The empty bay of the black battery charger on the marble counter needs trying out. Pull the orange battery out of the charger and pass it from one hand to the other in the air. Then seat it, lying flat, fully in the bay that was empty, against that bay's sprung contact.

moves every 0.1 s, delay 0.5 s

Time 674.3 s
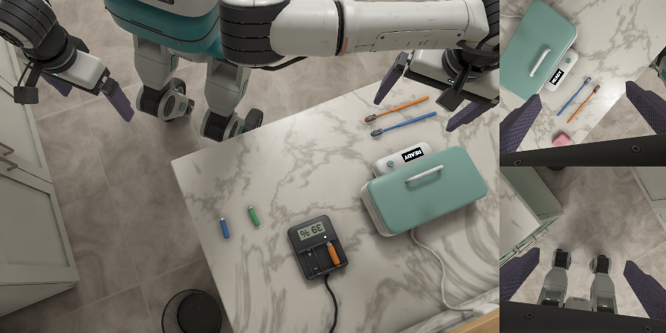C574 R424681332500600500408500539128e360625368 L575670322500600500408500539128e500607324

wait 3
L501501502501500500500
L502502503502501499500
L504503504502501499500e501508494
L504503505503501499500e502510492
L505503506503501499500e502510493
L505503507503501498500e502512492
L506503509504501498500e502514491
L507503510506502498500e503515491
L508504511506502498500e504517490
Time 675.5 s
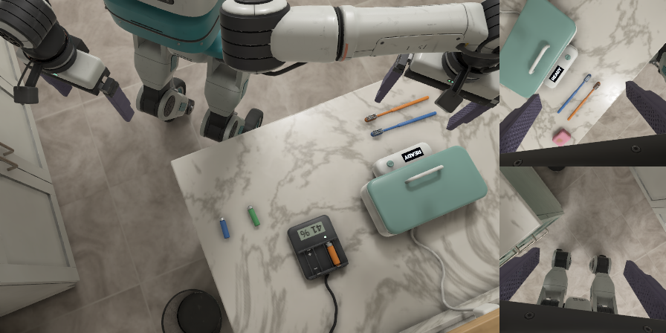C574 R424681332500600500408500539128e360625368 L577671324501600503408500540128e501609323

L508503513506502497500e504519489
L509502514507502497500e504521489
L510502514508503497500e506523490
L511501515508503497500e507525490
L511499517509503496500e507527490
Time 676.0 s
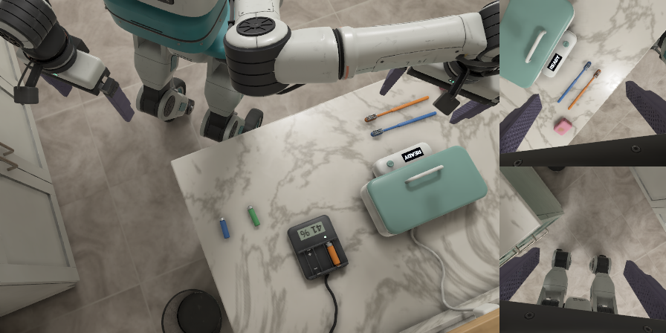C574 R424681332500600500408500539128e360625368 L580673328505599511409500543128e502615318

L511497518509504496500e507529491
L511496518510504496500e509531492
L511494518511504496500e509533493
L512492518512504495500e511532495
L511489518512504495500e514533497
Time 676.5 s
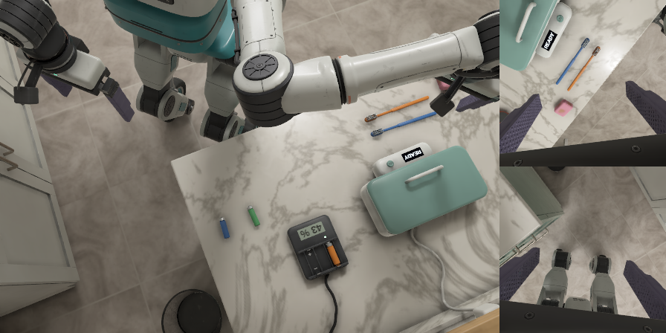C574 R424681332500600500408500539128e360625368 L585674336511596524412499547128e505627313

Re500500500 L510486517513505495500e514536499
L510485517514506495500e515537501
L510482516515506495500e516535503
L509479514516506495500e519535506
L507477512517506496500e521536509
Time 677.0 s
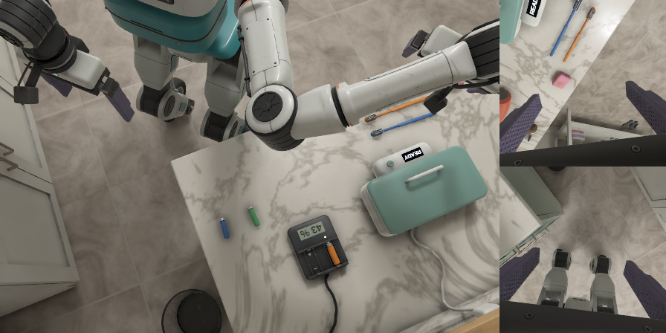C574 R424681332500600500408500539128e360625368 L592670346522588542415496553128e510644308

L506476510517506496500e521534511
L504474507518506496500e520533513
L502472504520506496500e522532516
L501469500521506496500e524530519
L499458487523509494500e524521518
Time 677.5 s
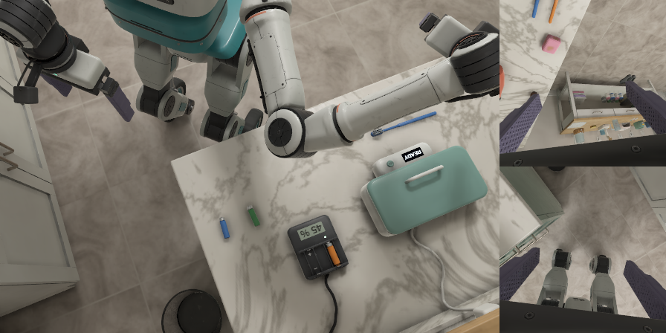C574 R424681332500600500408500539128e360625368 L596662354534573559420489560128e519664309

L495446471526511493500e523512516
L488443460529511493500e522506514
L483448454531509493500e522504514
L478456449533507493500e522504515
L472465446535504493500e522503516
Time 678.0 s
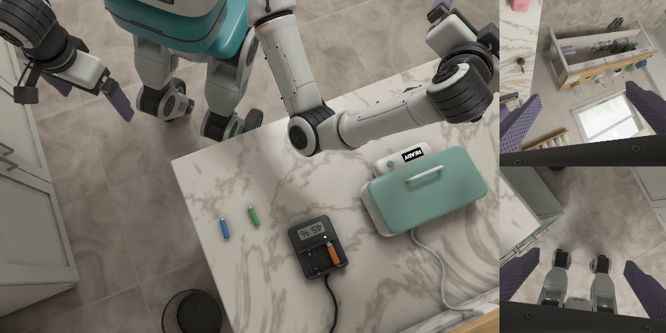C574 R424681332500600500408500539128e360625368 L598644356549541577427471562128e531681317

L468474444537501493500e521502517
L467485442538498492500e521500517
L466497442538495492500e521498517
L467509443538491491500e521496517
L469520446538488490500e520495517
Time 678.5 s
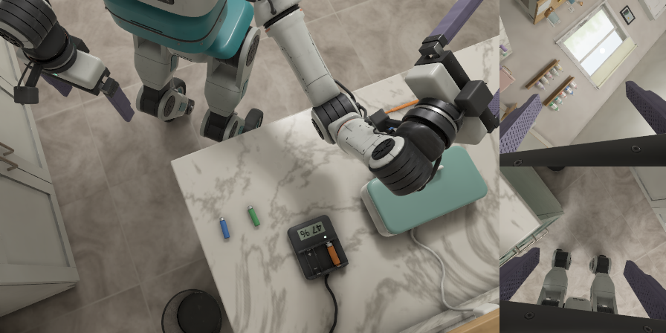C574 R424681332500600500408500539128e360625368 L589617332564487576432446549128e543685325

L473527453537484488500e522492519
L477526463537479486500e527484523
L472519468536477480500e529476525
L440509460534481463500e525471521
L407517451532487448500e519470516
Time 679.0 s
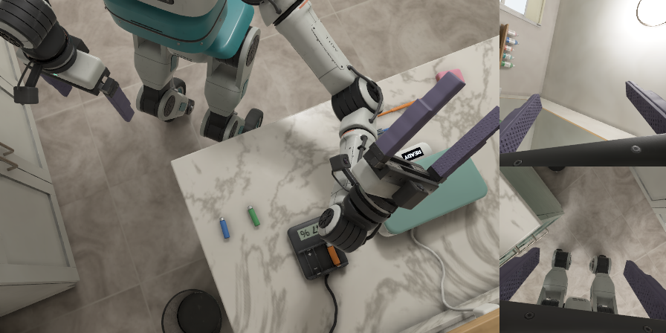C574 R424681332500600500408500539128e360625368 L570615301551431550421439497128e554685334

L397536454527492445500e513474511
L407548464520497449500e507482505
L421555471515498453500e504487503
L434564474513496455500e503487501
L450572476510494456500e503488503
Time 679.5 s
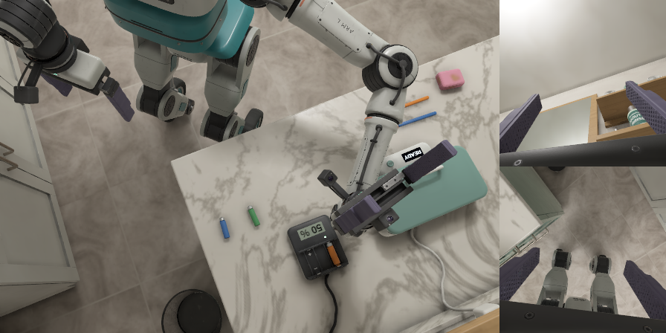C574 R424681332500600500408500539128e360625368 L546625278495400501419503441128e568675346

L467576476507491457500e503488503
L485578474505489457500e502489501
L501574473501487458500e502487501
L505557485493492460500e502483501
L494532512482506462500
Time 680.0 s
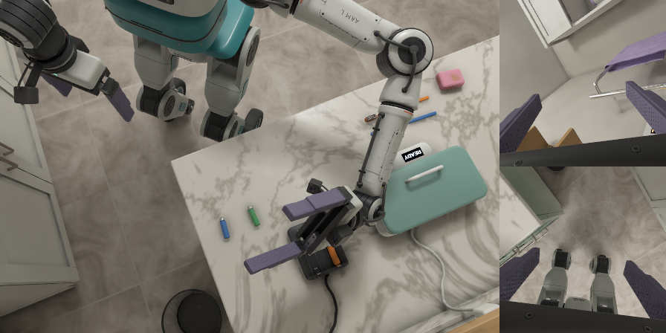C574 R424681332500600500408500539128e360625368 L502656260421447469466579449128e572666350

L487516530476518463500
L489514536475522465500
L497517534476523466500
L504518531478524467500
L510518527479524469500
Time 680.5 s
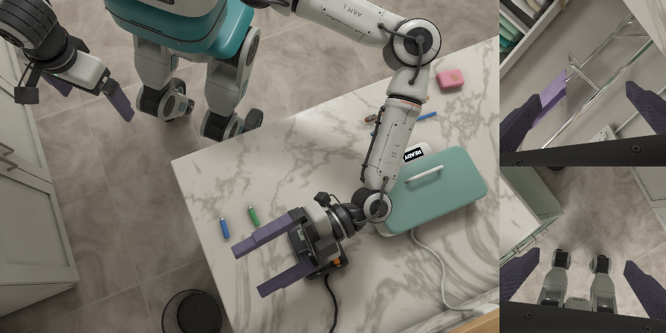C574 R424681332500600500408500539128e360625368 L497693251412512454539575446128e573660350

L515518524480524470500
L520515520481523471500
L524513516483522472500e497478506
L526510512484522473500e497482506
L528508509486522474500e496482505
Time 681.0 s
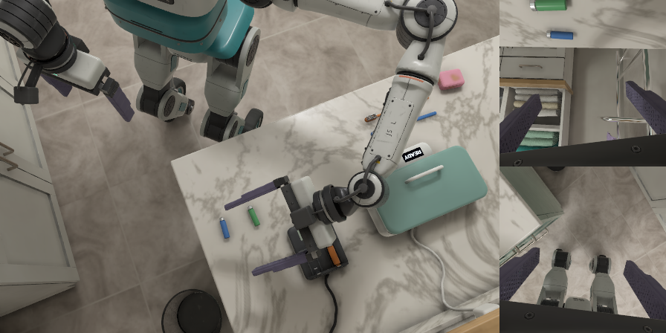C574 R424681332500600500408500539128e360625368 L495702268419553475536511407128e574645353

L529505507487521475500e496481506
L529502505488520476500e496482506
L528499502489519477500e495483506
L527497500490518478500e495484506
L526495499491516480500e495486506
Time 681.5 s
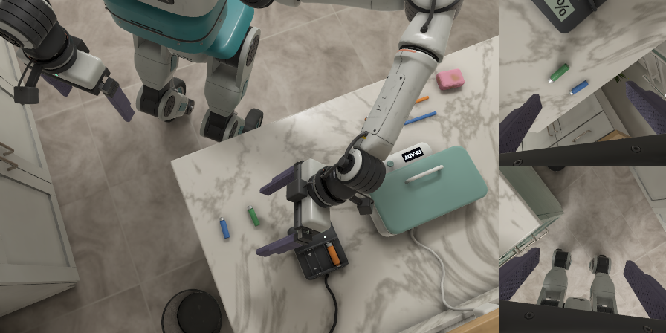C574 R424681332500600500408500539128e360625368 L507709277447583481487470406128e572632356

L525493498492515481500e495486506
L523492498494514482500e495488504
L520490497494513483500e496489505
L518490497495512484500e496490505
L517490497495511486500e495490504
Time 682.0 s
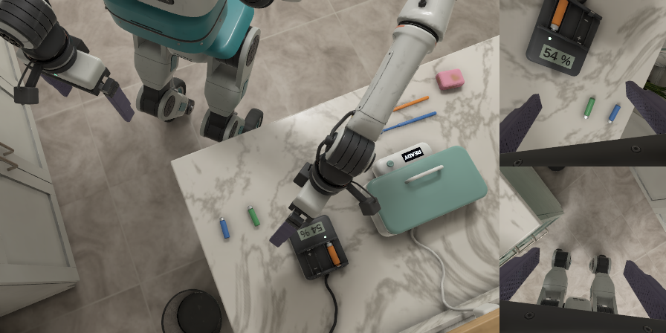C574 R424681332500600500408500539128e360625368 L523709278479594474441467427128e570623359

L514491497496510488500e496491504
L512491496497508489500e497493503
L510492497497507490500e497495502
L508493498498506492500e497495503
L506493498498504493500e498496502
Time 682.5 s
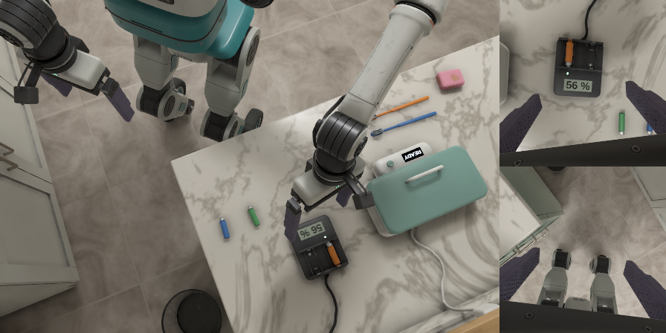C574 R424681332500600500408500539128e360625368 L534704277502594466416483448128e567616362

L505495498498503495500e499497501
L503497499499502497500
hold
L501500500500501499500
hold
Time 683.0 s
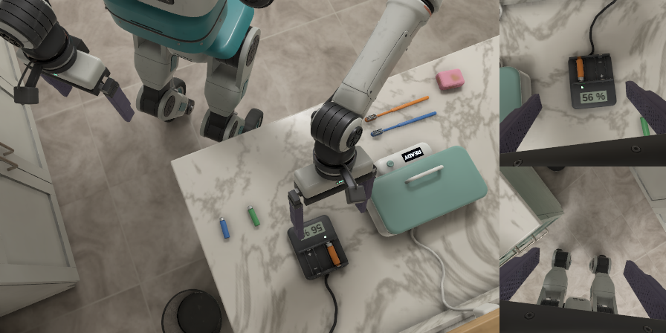C574 R424681332500600500408500539128e360625368 L540699275513590459408496462128e566613364

L500500500500500500500
hold
L500501499500500500476
L500505498
L500511496500500500460
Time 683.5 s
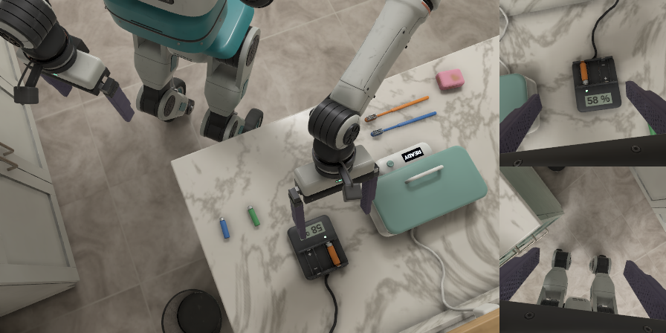C574 R424681332500600500408500539128e360625368 L541698275516589457406500465128e565612365

L501519492500499500460
L501523490500499501460
L500518492500500501460
L500511496500500500460
L500505498500500500460
L500502500500500500460
L500500500500500500460
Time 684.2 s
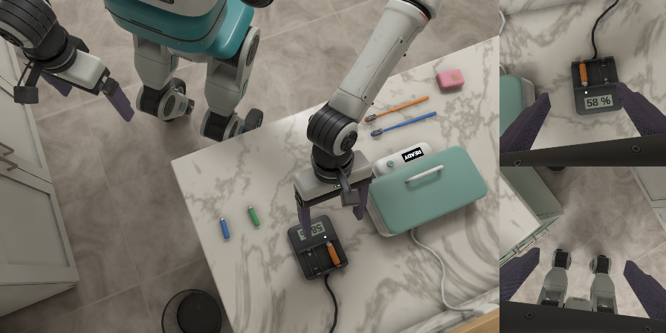C574 R424681332500600500408500539128e360625368 L542703273517589458407500464090e566614361

hold
hold
hold
L502503496
L504506491
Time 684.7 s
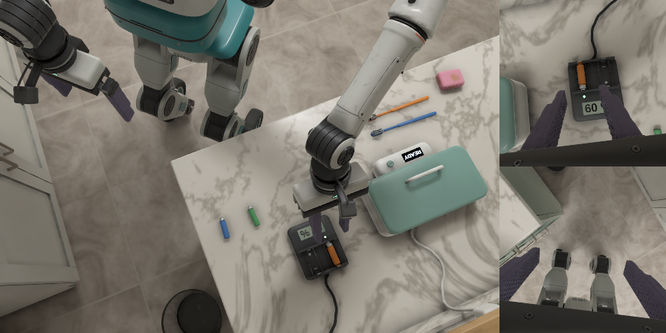C574 R424681332500600500408500539128e360625368 L542709271516589458407500464042e566617357

L506512484499500500500
L508517480
L508517480
L507516483499501499500
L504514489
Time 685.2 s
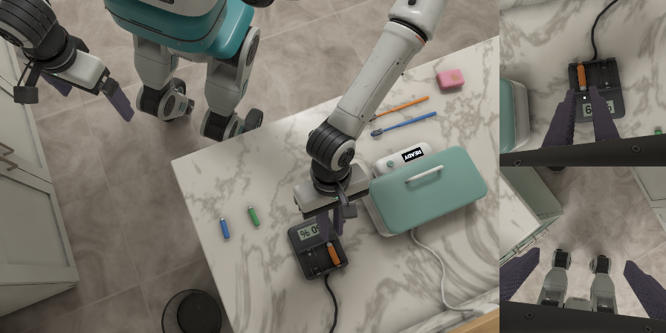C574 R424681332500600500408500539128e360625368 L542709269516589458407500464020e566618357

L502513495
L501511498
L500509500
L500507500
L500505500
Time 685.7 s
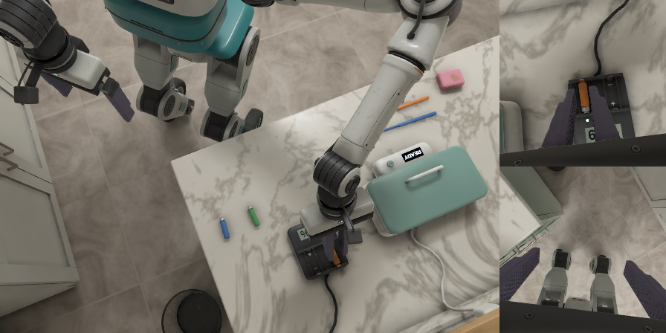C574 R424681332500600500408500539128e360625368 L546718260516589457406500465020e567626350

hold
L499501500
L499500500500500500480
hold
hold
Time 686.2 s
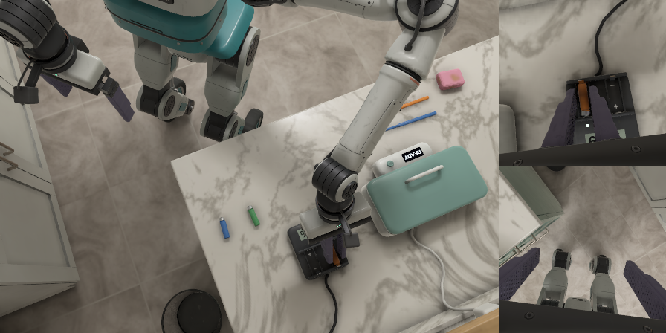C574 R424681332500600500408500539128e360625368 L546723259516589457406500465020e567630348

hold
hold
hold
R501503500499497500496 L500496500
R502506501497493499486 L500490500
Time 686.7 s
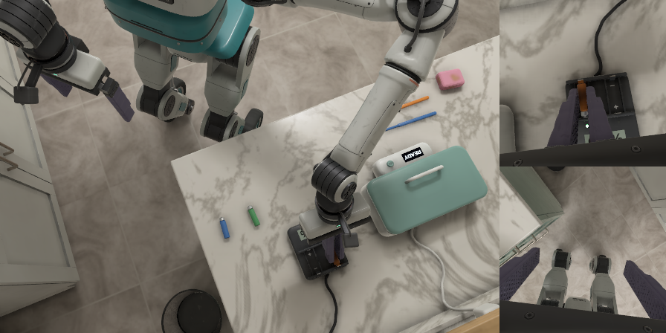C574 R424681332500600500408500539128e360625368 L546723259516589457406500465012e567630347

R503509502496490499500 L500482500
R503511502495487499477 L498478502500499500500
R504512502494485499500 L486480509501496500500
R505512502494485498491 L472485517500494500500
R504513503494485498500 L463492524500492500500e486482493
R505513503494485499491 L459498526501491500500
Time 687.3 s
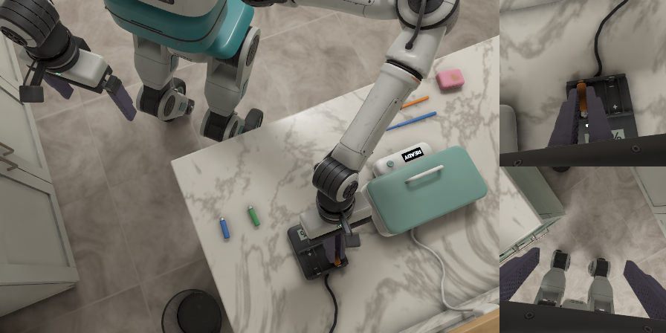C574 R425682332501600498406501534128e359626368 L546722259516589457406500465011e567629348

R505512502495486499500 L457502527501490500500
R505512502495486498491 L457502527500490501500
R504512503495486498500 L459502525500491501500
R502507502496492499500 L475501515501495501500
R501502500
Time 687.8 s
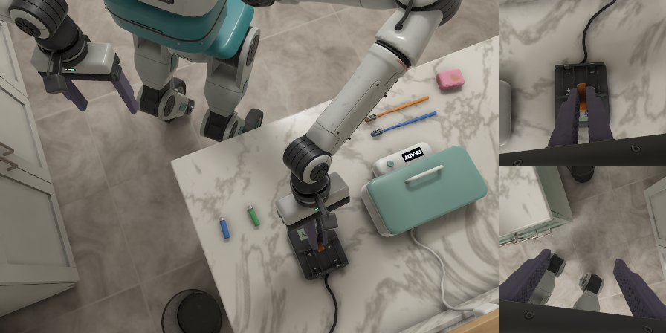C574 R427690333506599487400506504087e354630369 L533712267521589459411500455011e563621348

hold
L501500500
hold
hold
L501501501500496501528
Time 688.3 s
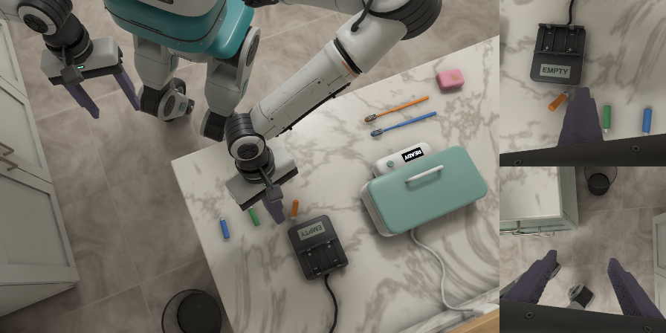C574 R429695334511597480402508483078e350635370 L515713279527589462418501443000e551613339

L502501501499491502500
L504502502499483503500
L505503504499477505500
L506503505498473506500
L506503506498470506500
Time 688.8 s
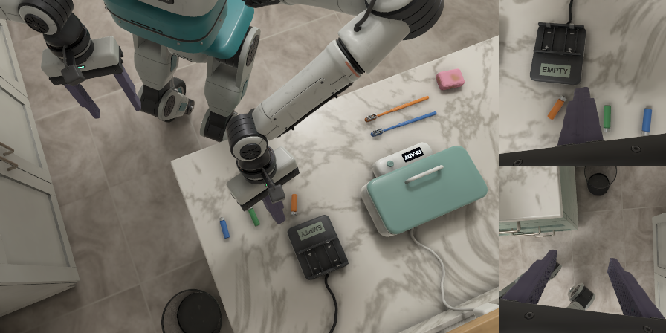C574 R429695334511597480402508483078e350635370 L515713279526589463418500443000e551614339

L506503505499470506500
L505504505499470506500
L506504506498470506500
L505504506498470507500
L505504505498470507500
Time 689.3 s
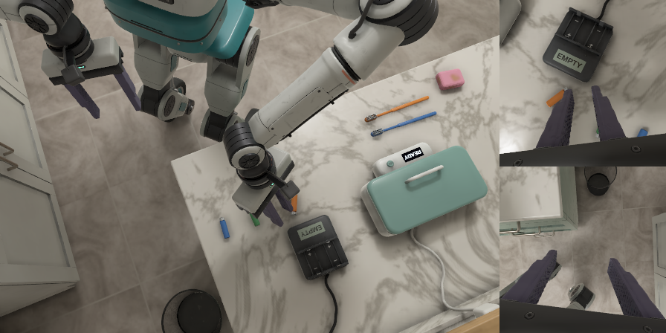C574 R429695334511597480402508483078e350635370 L518715281531591472447492415028e549614337

L505504505498470506500
L504503506499470506500
L504503506499470506500
L504503504498470506500
L503504504498470506500
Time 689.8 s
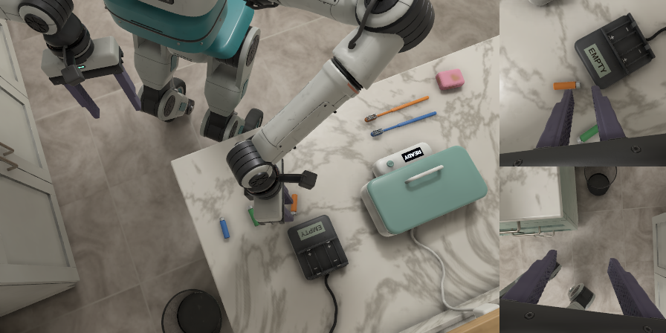C574 R429695334511597480402508483078e350635370 L521717284531594488504486401028e548615335

L503504504498470507500
L503504504498470507500
L503503504498470506500
L503503504499470506500
L503503503499472506500
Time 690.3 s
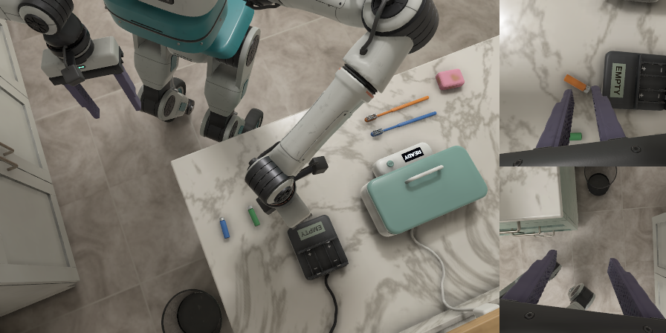C574 R429695334511597480402508483078e350635370 L523718287523597501559487420028e551618336

L503503503499475505500
L502502502499481503500
L501501501499488502500
L500501501
L500500500500499500500
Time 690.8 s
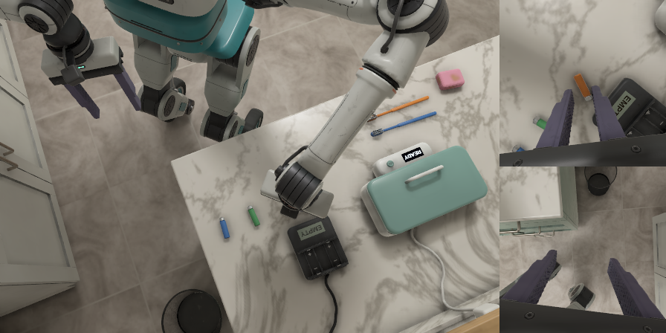C574 R429695334511597480402508483078e350635370 L525720289507599507594496466028e558622340

L500500500
hold
L500501500
L500504500
L500508499500500500497
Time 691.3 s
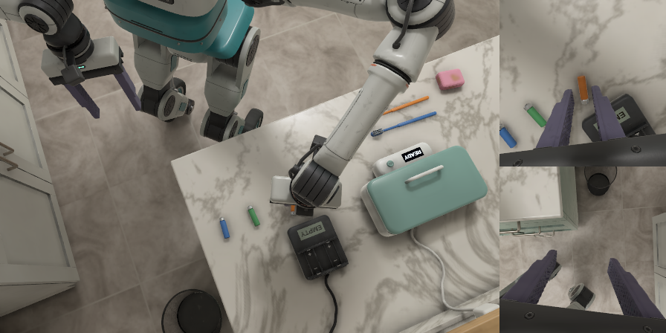C574 R429695334511597480402508483078e350635370 L525721289501600507600500491028e562624343

L500512499
L500514499
L500512499
L500510499
L500507499
L500505500
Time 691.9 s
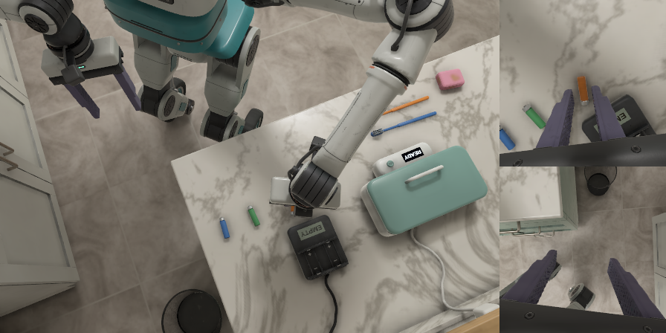C574 R429695334511597480402508483078e350635370 L525723289501600507600500491028e561624342

L500503500
hold
hold
L500500500500500500475
hold
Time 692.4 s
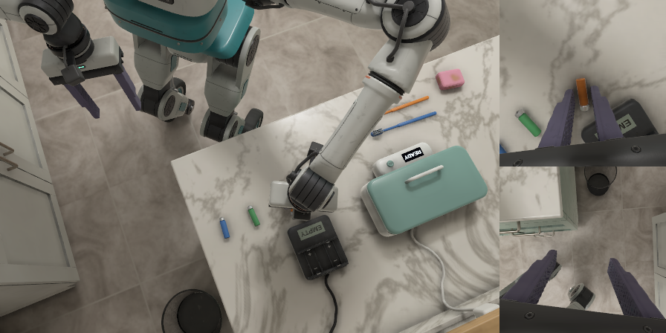C574 R429695334511597480402508483078e350635370 L525729289501600507600500491025e560626340

hold
hold
hold
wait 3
R501501500500499500460 L500495500
R502502499499498500460 L500489500
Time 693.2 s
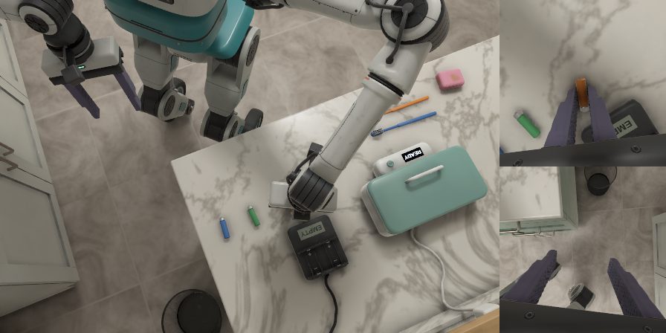C574 R429695334511597480402508483078e350635370 L525730289501600507600500491012e560626340

R503503499498497500460 L500482500
R504504499498495499500 L499478501500503500500
R506505498498494499469 L491481503500513500500
R507506498497493499500 L483486505500524500500
R507506498497492500500 L479492506500530500500
R507506498497492500500 L478497506500531500500
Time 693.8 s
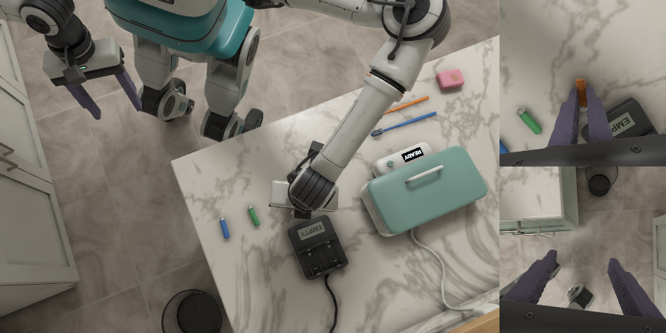C574 R430695334512597480402508481070e351635370 L525727289501600507600500491012e561626341

R507506497497493499500 L478500506500531500500
R507506498497493499500 L478500506500531501500
R507506498497493499500 L478499506500531501500
R507506498497492499500 L478499506500530500500
R506506498497492499500 L477499506500530500500
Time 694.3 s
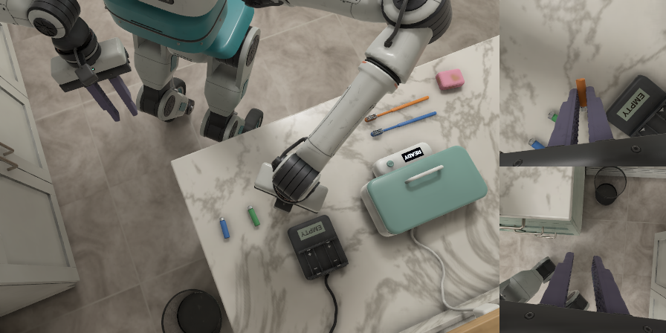C574 R433698333515596477405507468028e351638369 L518719291503600506589500455012e559622342

R507506498497493499500 L477499506501531501500
R507506498497493499500 L478499505501531501500
R508506498497492499500 L478499506500531500500
R507507498497493499500 L477499506500531500500
R507506498497493500500 L477499506500531501500
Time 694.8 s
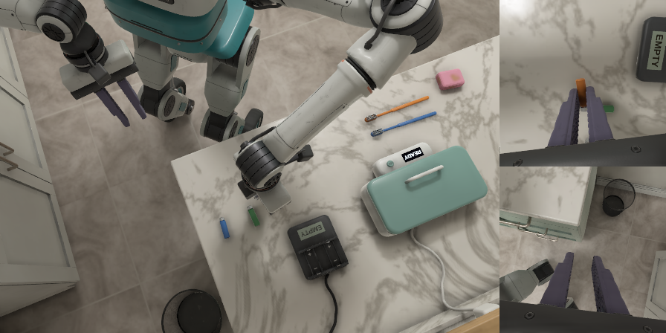C574 R437701332520595474410507456028e351641368 L507719294506600503554499416012e554620337

R507506498497493500500 L478499505500530501500
R507506497497493499500 L478500505500530501500
R507506498497492499500 L478502506500530500500e490502491
R506506498497492499500 L480505506500528500500
R507506498497493499500 L486513504500520500500
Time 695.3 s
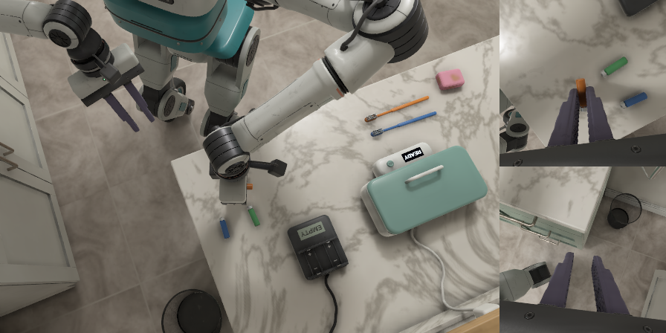C574 R441705331525593472418505442028e351644368 L493718298508600499491500400012e547618332

R507506498497493499500 L491521502500511501500
R507505498498493499500 L496522500500505501500
R505505499498495500500 L499518500
R504503500498496500500 L500512500
R503502500 L500507500
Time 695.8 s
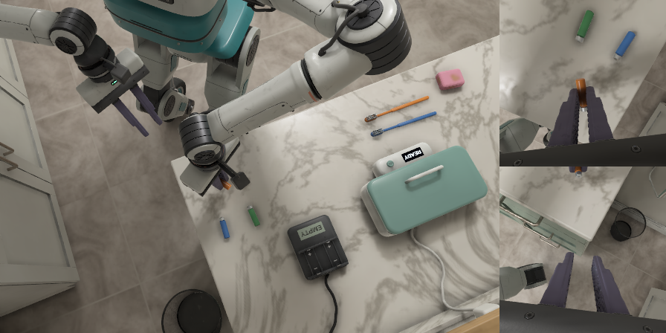C574 R445709329531591471428502431028e351648367 L482720301506600495440500420012e541617328

L500503500
hold
hold
L500500500500500500511
hold
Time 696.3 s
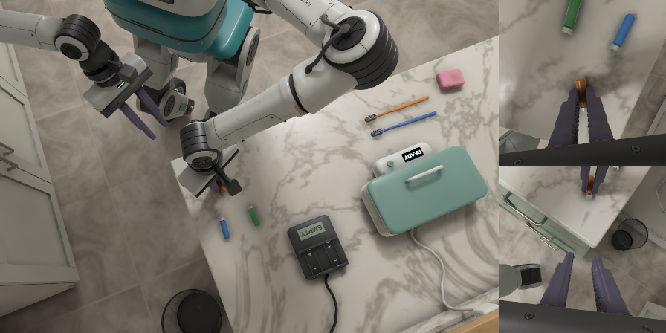C574 R448711329534589471435500424028e352650366 L480729301505600495435500424012e537620324

hold
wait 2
L500494500
L501487500
L504478498497501503500
R501500499 L507473495494502506500
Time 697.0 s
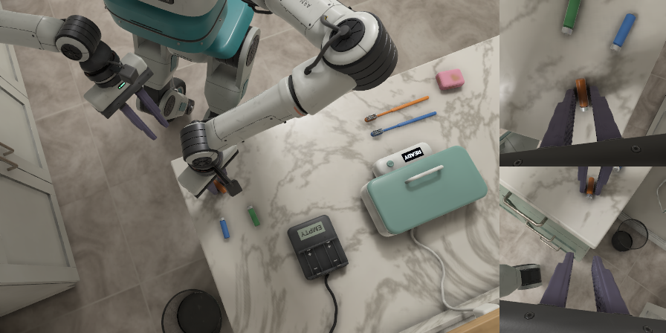C574 R448711329534589471435500424028e352650366 L480730301505600495435499424023e537621323

R506501496 L512477492491504508500
R511503491 L514485490488505510500
R521507482 L515488490487505511500
R529509476500499500500 L515489490488505511500
R528508477 L513491491490504509500
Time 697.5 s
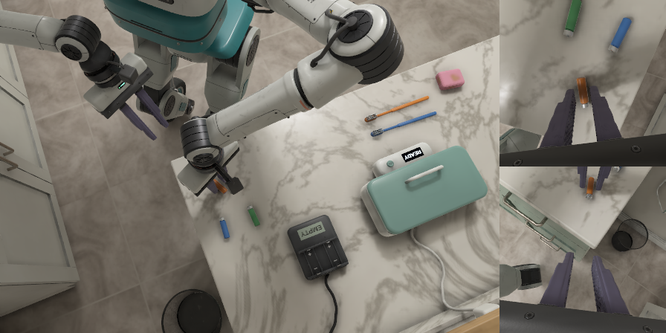C574 R448711329534589471435500424028e352650366 L481724301503600493435497424023e541619327

R524507480 L508493494492504507500
R522506481 L505493495493504505500e511589520
R525507479 L508493494492503506500
R529508475 L513491493490503509500
R528508477 L516489492488504511500
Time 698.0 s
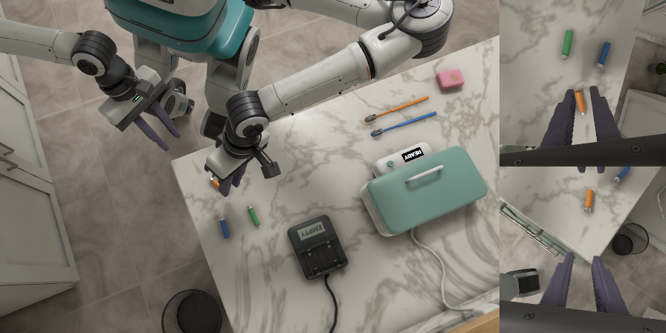C574 R457714321534589471436500423028e361652361 L488715296482595473432469434023e567635345

R521506483 L518488491488505510500
R511503490 L517487491488505510500
R504501496 L515487491487504511500
L515487491487504511500
L516486491487505511500
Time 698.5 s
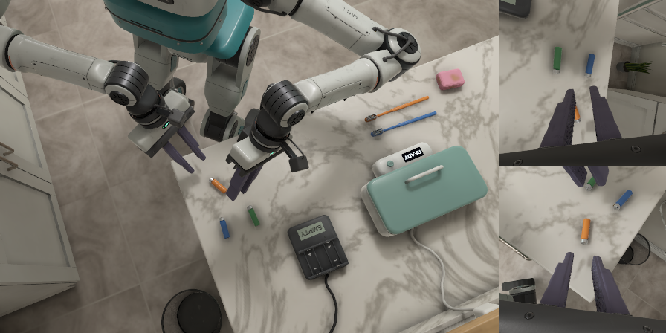C574 R471718309534589471436500423028e377655356 L493710292465585460434448446023e572683360

L515487492489505510500
L512490494491504508500
L507493496493502506500
L503497499
hold
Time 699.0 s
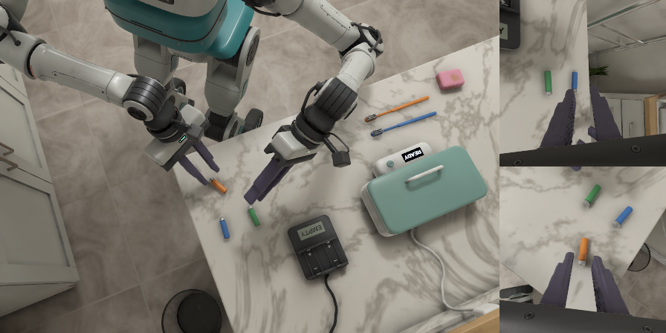C574 R477720305535589471436500423028e385656355 L501703287445564446444424468023e563704379

hold
R501504499
R503509497500500499497
R504513497500501499497
R503515497
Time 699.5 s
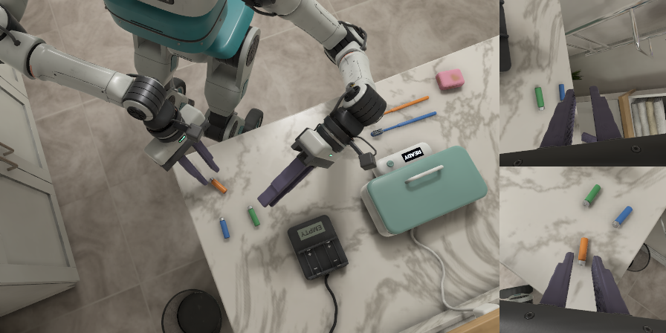C574 R477720305535589471436500423028e385656355 L507698285434547442453413483023e557711384

R502513498
R501511499
R500507500
R500505500
hold
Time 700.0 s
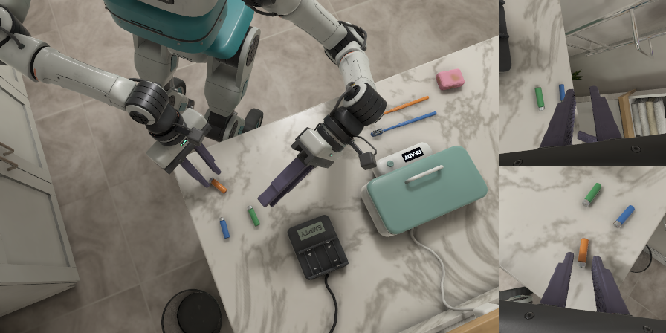C574 R477722304535589471436500423028e386659355 L507698285434547442453413483023e557711384

hold
R500500500500500500475
hold
hold
hold
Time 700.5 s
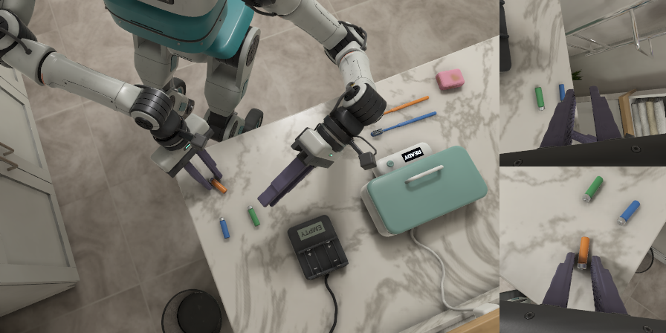C574 R478728303535589471435500424025e387661355 L507698285434547442453413483023e557711384

hold
hold
hold
hold
R500495500
R500489500 L499500499
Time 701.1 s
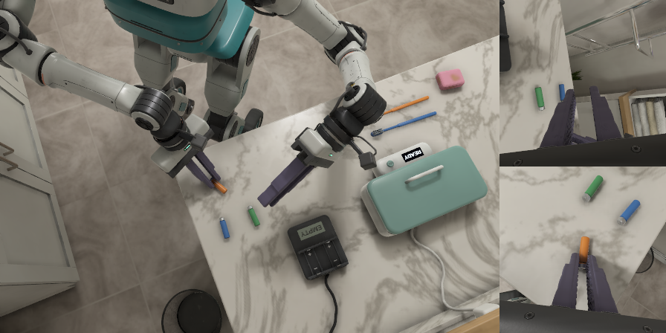C574 R478729303535589471435500424012e387661355 L507698285434547442453413483023e557711384

R501481500501501499500
R502475499502502497500
R505479497505505493500 L499500500
R507485495508508489500 L498501500
R509490494509509487500
R509492494509509487500 L498501499
R509493494509509487500 L498501499
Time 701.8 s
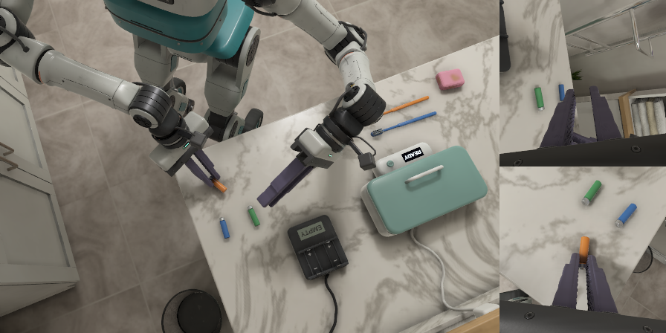C574 R478724303536589471435501424012e386659355 L507698284434547442453413483023e557711384

R509492494509509487500 L497501500
R508492494509509487500 L497502500
R509492494508509487500 L497502500
R509491493508510487500 L497502499
R509491494509510487500 L497501499
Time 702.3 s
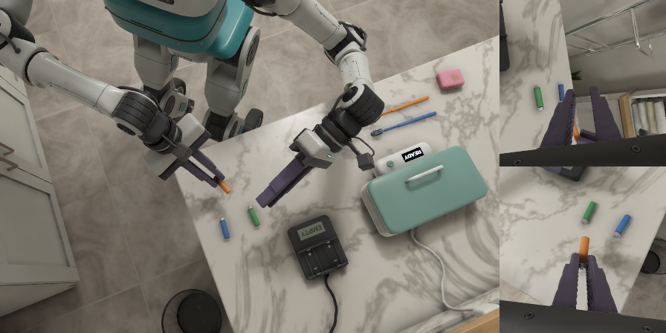C574 R482716301548584477427524436012e385661355 L506698284434547442453413483023e557711384

R508491494509509486500 L498501499
R508492493509509487500 L498501500
R508491493509509487500 L498501500
R509491494509509487500 L499501500501501500500
R508491493509509487500 L499501500
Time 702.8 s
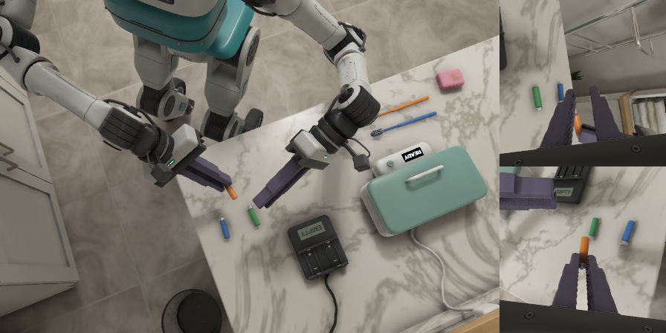C574 R487711297564574480427552455012e384668356 L504699284434547442453413483023e557711384

R507491493508509487500 L499501499500500500500
R506492494507508489500
R505495496505506492500
R503497497503503496500
hold
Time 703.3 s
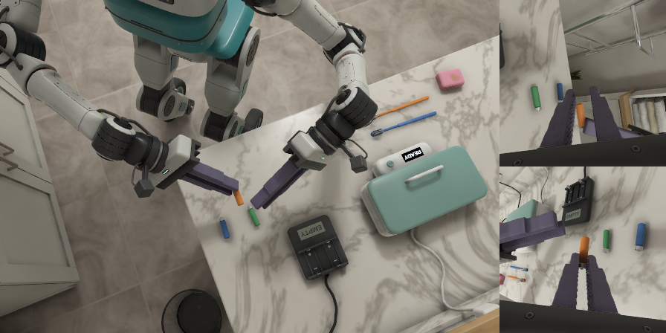C574 R491706294578560480437575479012e384674358 L503700284434548442453414483023e557711383

hold
hold
L495502500
L491505499
L490506498500499500500
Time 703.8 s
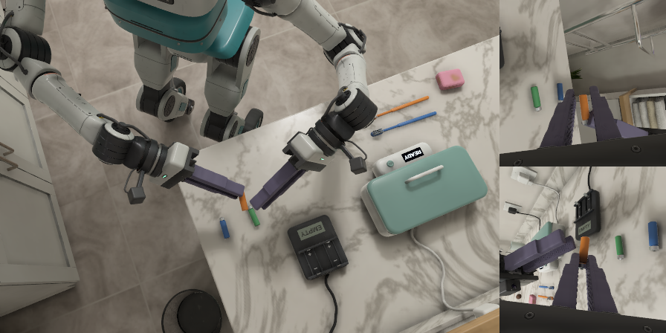C574 R494703291584548476449586495012e384679359 L503700284434548442453414483023e557711383

L491506498
L492505499
L493504499
hold
hold
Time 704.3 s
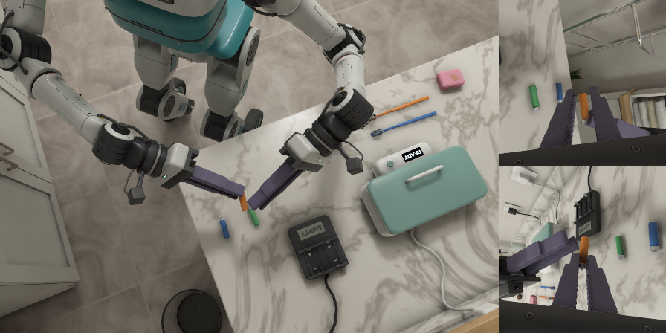C574 R494703291584548476449586495012e384679359 L501701283434548442453414483023e557712383

hold
L500500500500500500477
hold
hold
hold
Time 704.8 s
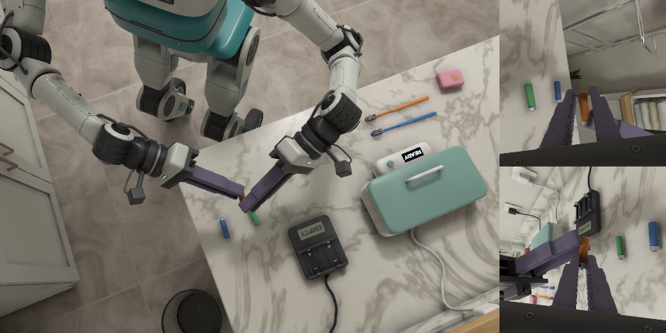C574 R494703291584548476449586495012e384679359 L497703283434548442453414482023e555713383

hold
hold
hold
hold
R500500500500500500511
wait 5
R498499500
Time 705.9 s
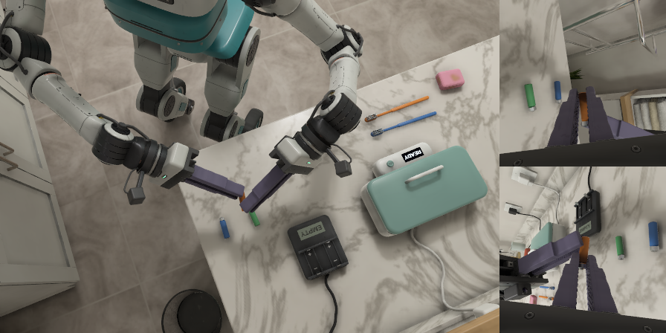C574 R494703291584548476449586495012e384679359 L497703283434548442453414482012e555713383

R494496499
R487492497500500500506
R481488495
R476486493500500500530 L502500499500500498500
R474484493 L506501496500499494500
R477486494500500500523 L511503493501498489500
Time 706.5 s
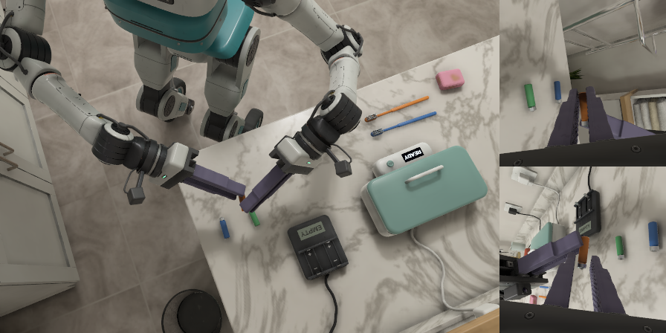C574 R494703291584548476449586495023e383679359 L497703283434548442453414482012e555713383

R484490496 L515504490502498485500
R492495497 L518504489502497483500
R497498499 L520504489501497483500
L520504488501497483500
L520504488502497483500
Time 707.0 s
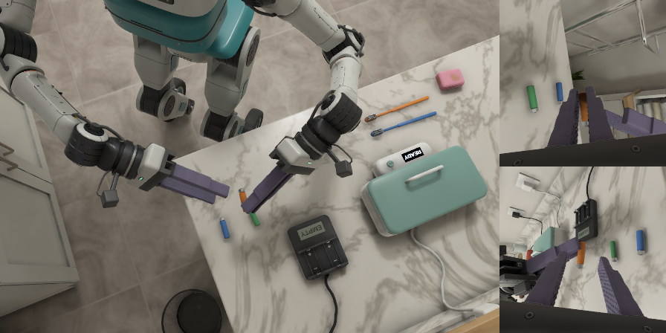C574 R483696288584548476449586495053e377676359 L498704282437550441450415482012e557711382

L519503489502497482500
L519503489502497482500
L520504489502498483500
L520504489501498483500
L520505489501497483500
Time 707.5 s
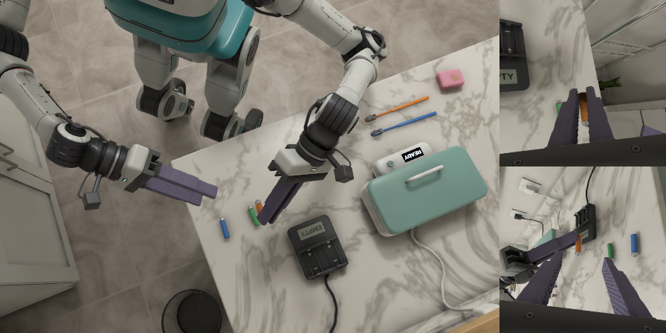C574 R479693287584548476449586495060e374675360 L508706276458568440428435477012e566700373

L520506489501497483500
L520507489502497483500
L520509489502498483500
L518509490501498485500
L514508493501498488500
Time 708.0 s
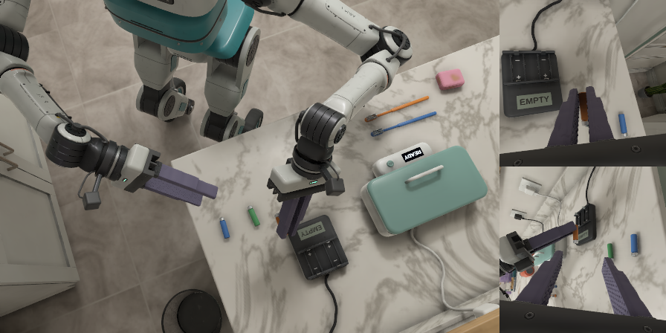C574 R479693287584548476449586495060e374675360 L519708270486580442412463471012e572684362

L509504495501499492500
L504502498
hold
hold
hold
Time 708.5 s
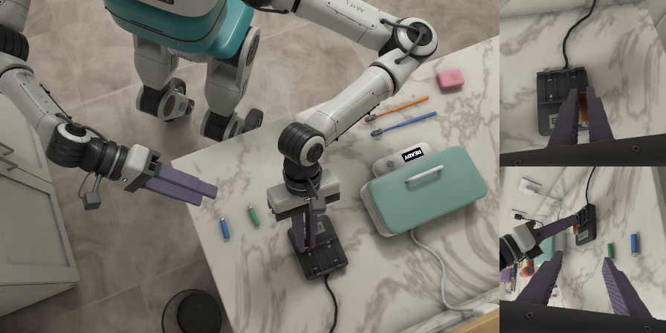C574 R479693287584548476449586495060e374675360 L530712264515582444406493466012e574663353

L501501495
L504502490500499500500
L507504483
L508505479
L507506481
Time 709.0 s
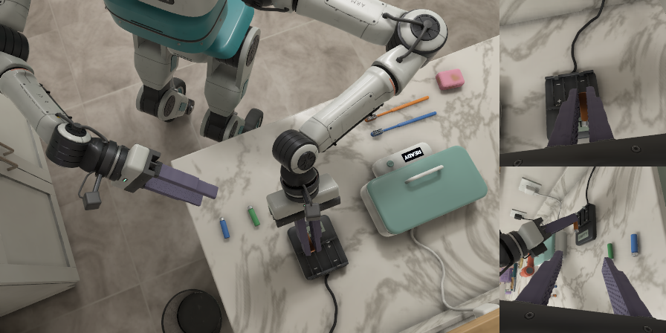C574 R479693287584548476449586495060e374675360 L532714262521581445406500465012e573655350

L505507485
L503508492499500500500
L500509498
L500507501
L499505501501500500500
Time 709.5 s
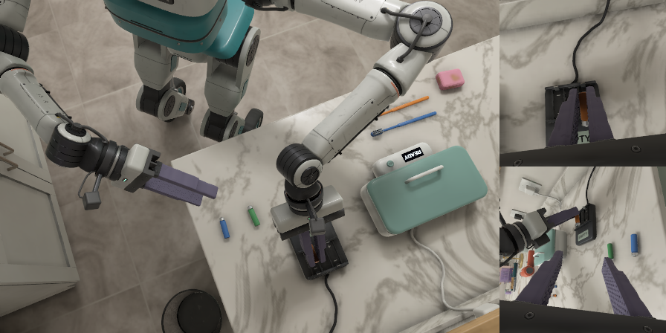C574 R479693287584548476449586495060e374675360 L535715256522581445407500464012e570644346

L500505501503500501500
L500505500506500502500
L500505500507500503500
L500505500507500503500
L500505500506500502500
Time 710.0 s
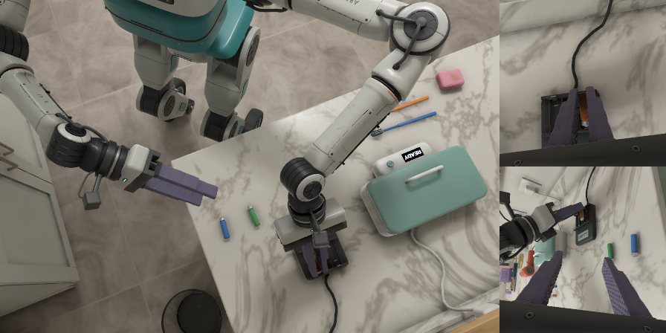C574 R479693287584548476449586495060e374675360 L536720252522580445407500464012e568641343

L500504500505500502500
L500502499
hold
L500499499500500500500
L500499500
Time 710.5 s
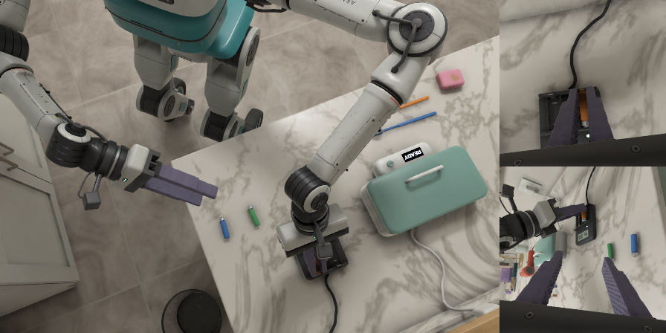C574 R479693287584548476449586495060e374675360 L536722252518586453407500464012e565638340

hold
L500500500500500500510
L500500500500500500505
hold
hold
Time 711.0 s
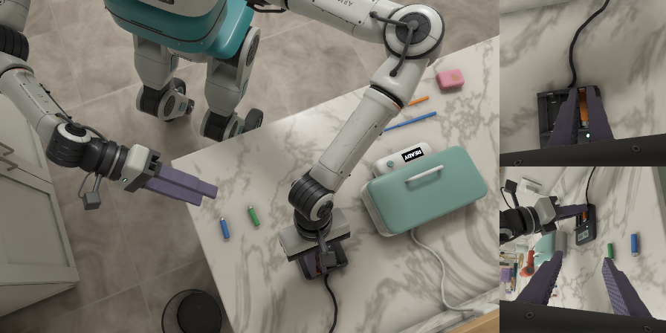C574 R479693287584548476449586495060e374675360 L536723252517589457407500464012e564636339

hold
hold
L500499500
L501496500
L501494501
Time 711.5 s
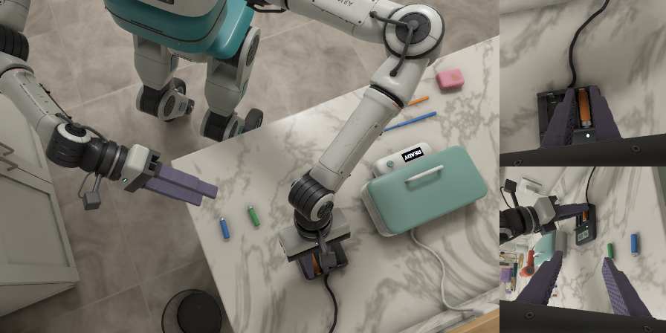C574 R479693287584548476449586495060e374675360 L536723252517589457407500464019e564636339

L499492503
L498492505
L498495504
hold
hold
L500500500500500500483
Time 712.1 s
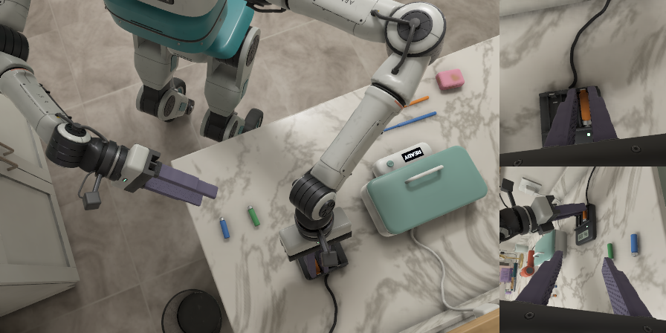C574 R479693287584548476449586495060e374675360 L536721252516589457407500464017e564636340

hold
hold
hold
hold
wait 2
L501503500
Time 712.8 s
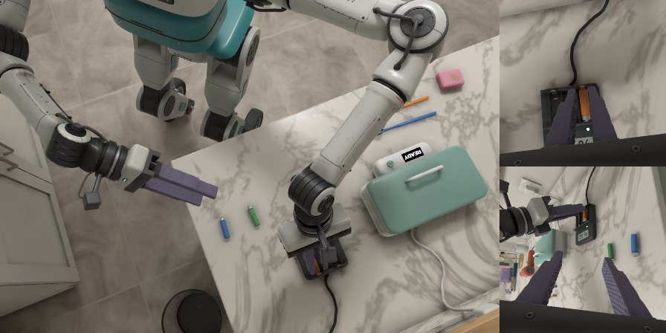C574 R479693287584548476449586495060e374675360 L536719253516589457407500464017e565637341

L501505500
L500506500
L500504500
L500502500
L500503500
hold
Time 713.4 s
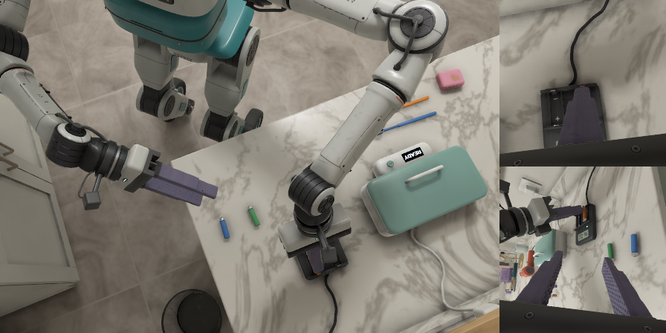C574 R479693287584548476449586495060e374675360 L536720253516589457407500464000e565637341

hold
hold
L501497501
L501491502500500500517
L498480505500500500500
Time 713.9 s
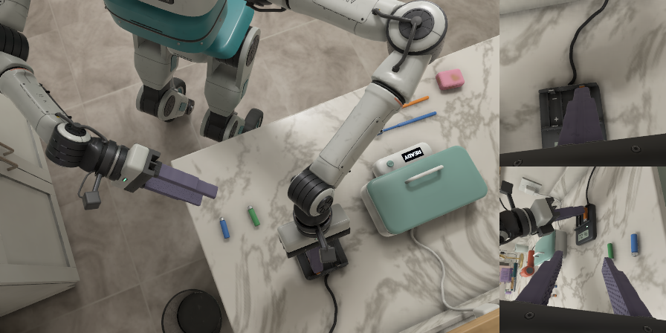C574 R479693287584548476449586495060e374675360 L535722253516589457407500464000e565637340

L495473512500500500540
L491468520500500500540
L490466525500500499540
L490468526501499499540
L491473523501499500540
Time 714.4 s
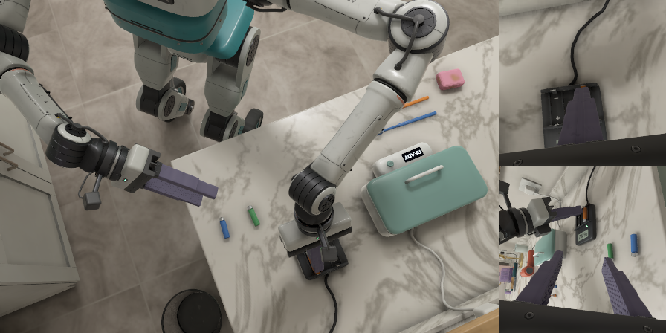C574 R479694287584548476449586495060e374675360 L536719254516589457407500464000e566637341

L494481516501500500525
L497489510
L499495505
hold
hold
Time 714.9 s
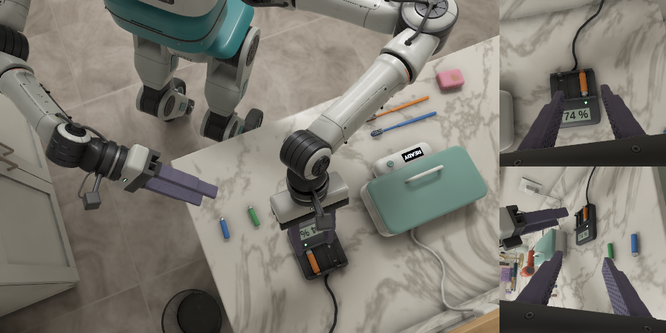C574 R479693287584548476450586495060e374675360 L531701265517589457407500464065e571641348

hold
hold
hold
hold
hold
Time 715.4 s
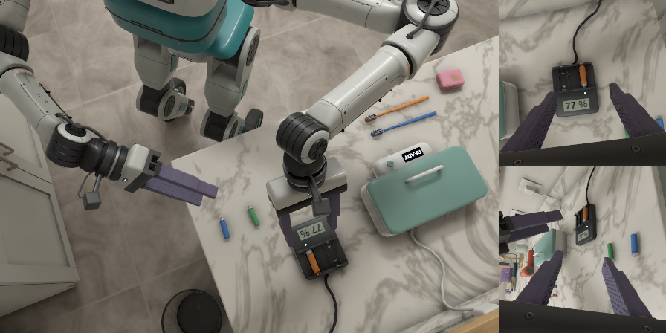C574 R479693287584548476449586495060e374675360 L529697269517589457407500464080e572643350

hold
hold
hold
hold
hold
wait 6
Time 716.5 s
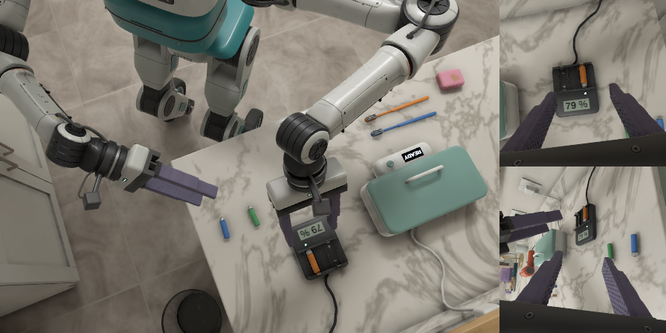C574 R479693287584548476449586495060e374675360 L530697269517589457407500464080e572642350

hold
hold
hold
hold
hold
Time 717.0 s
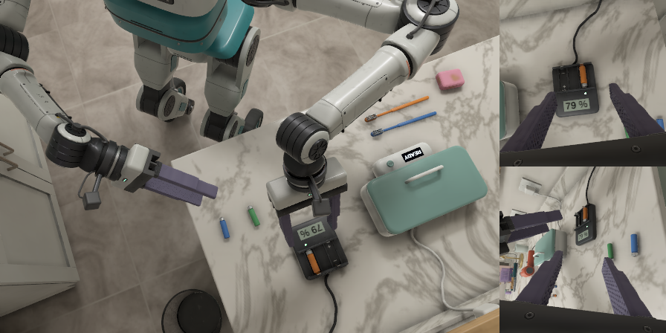C574 R479693287584548476449586495060e374675360 L530697269517589457407500464080e572642350

done
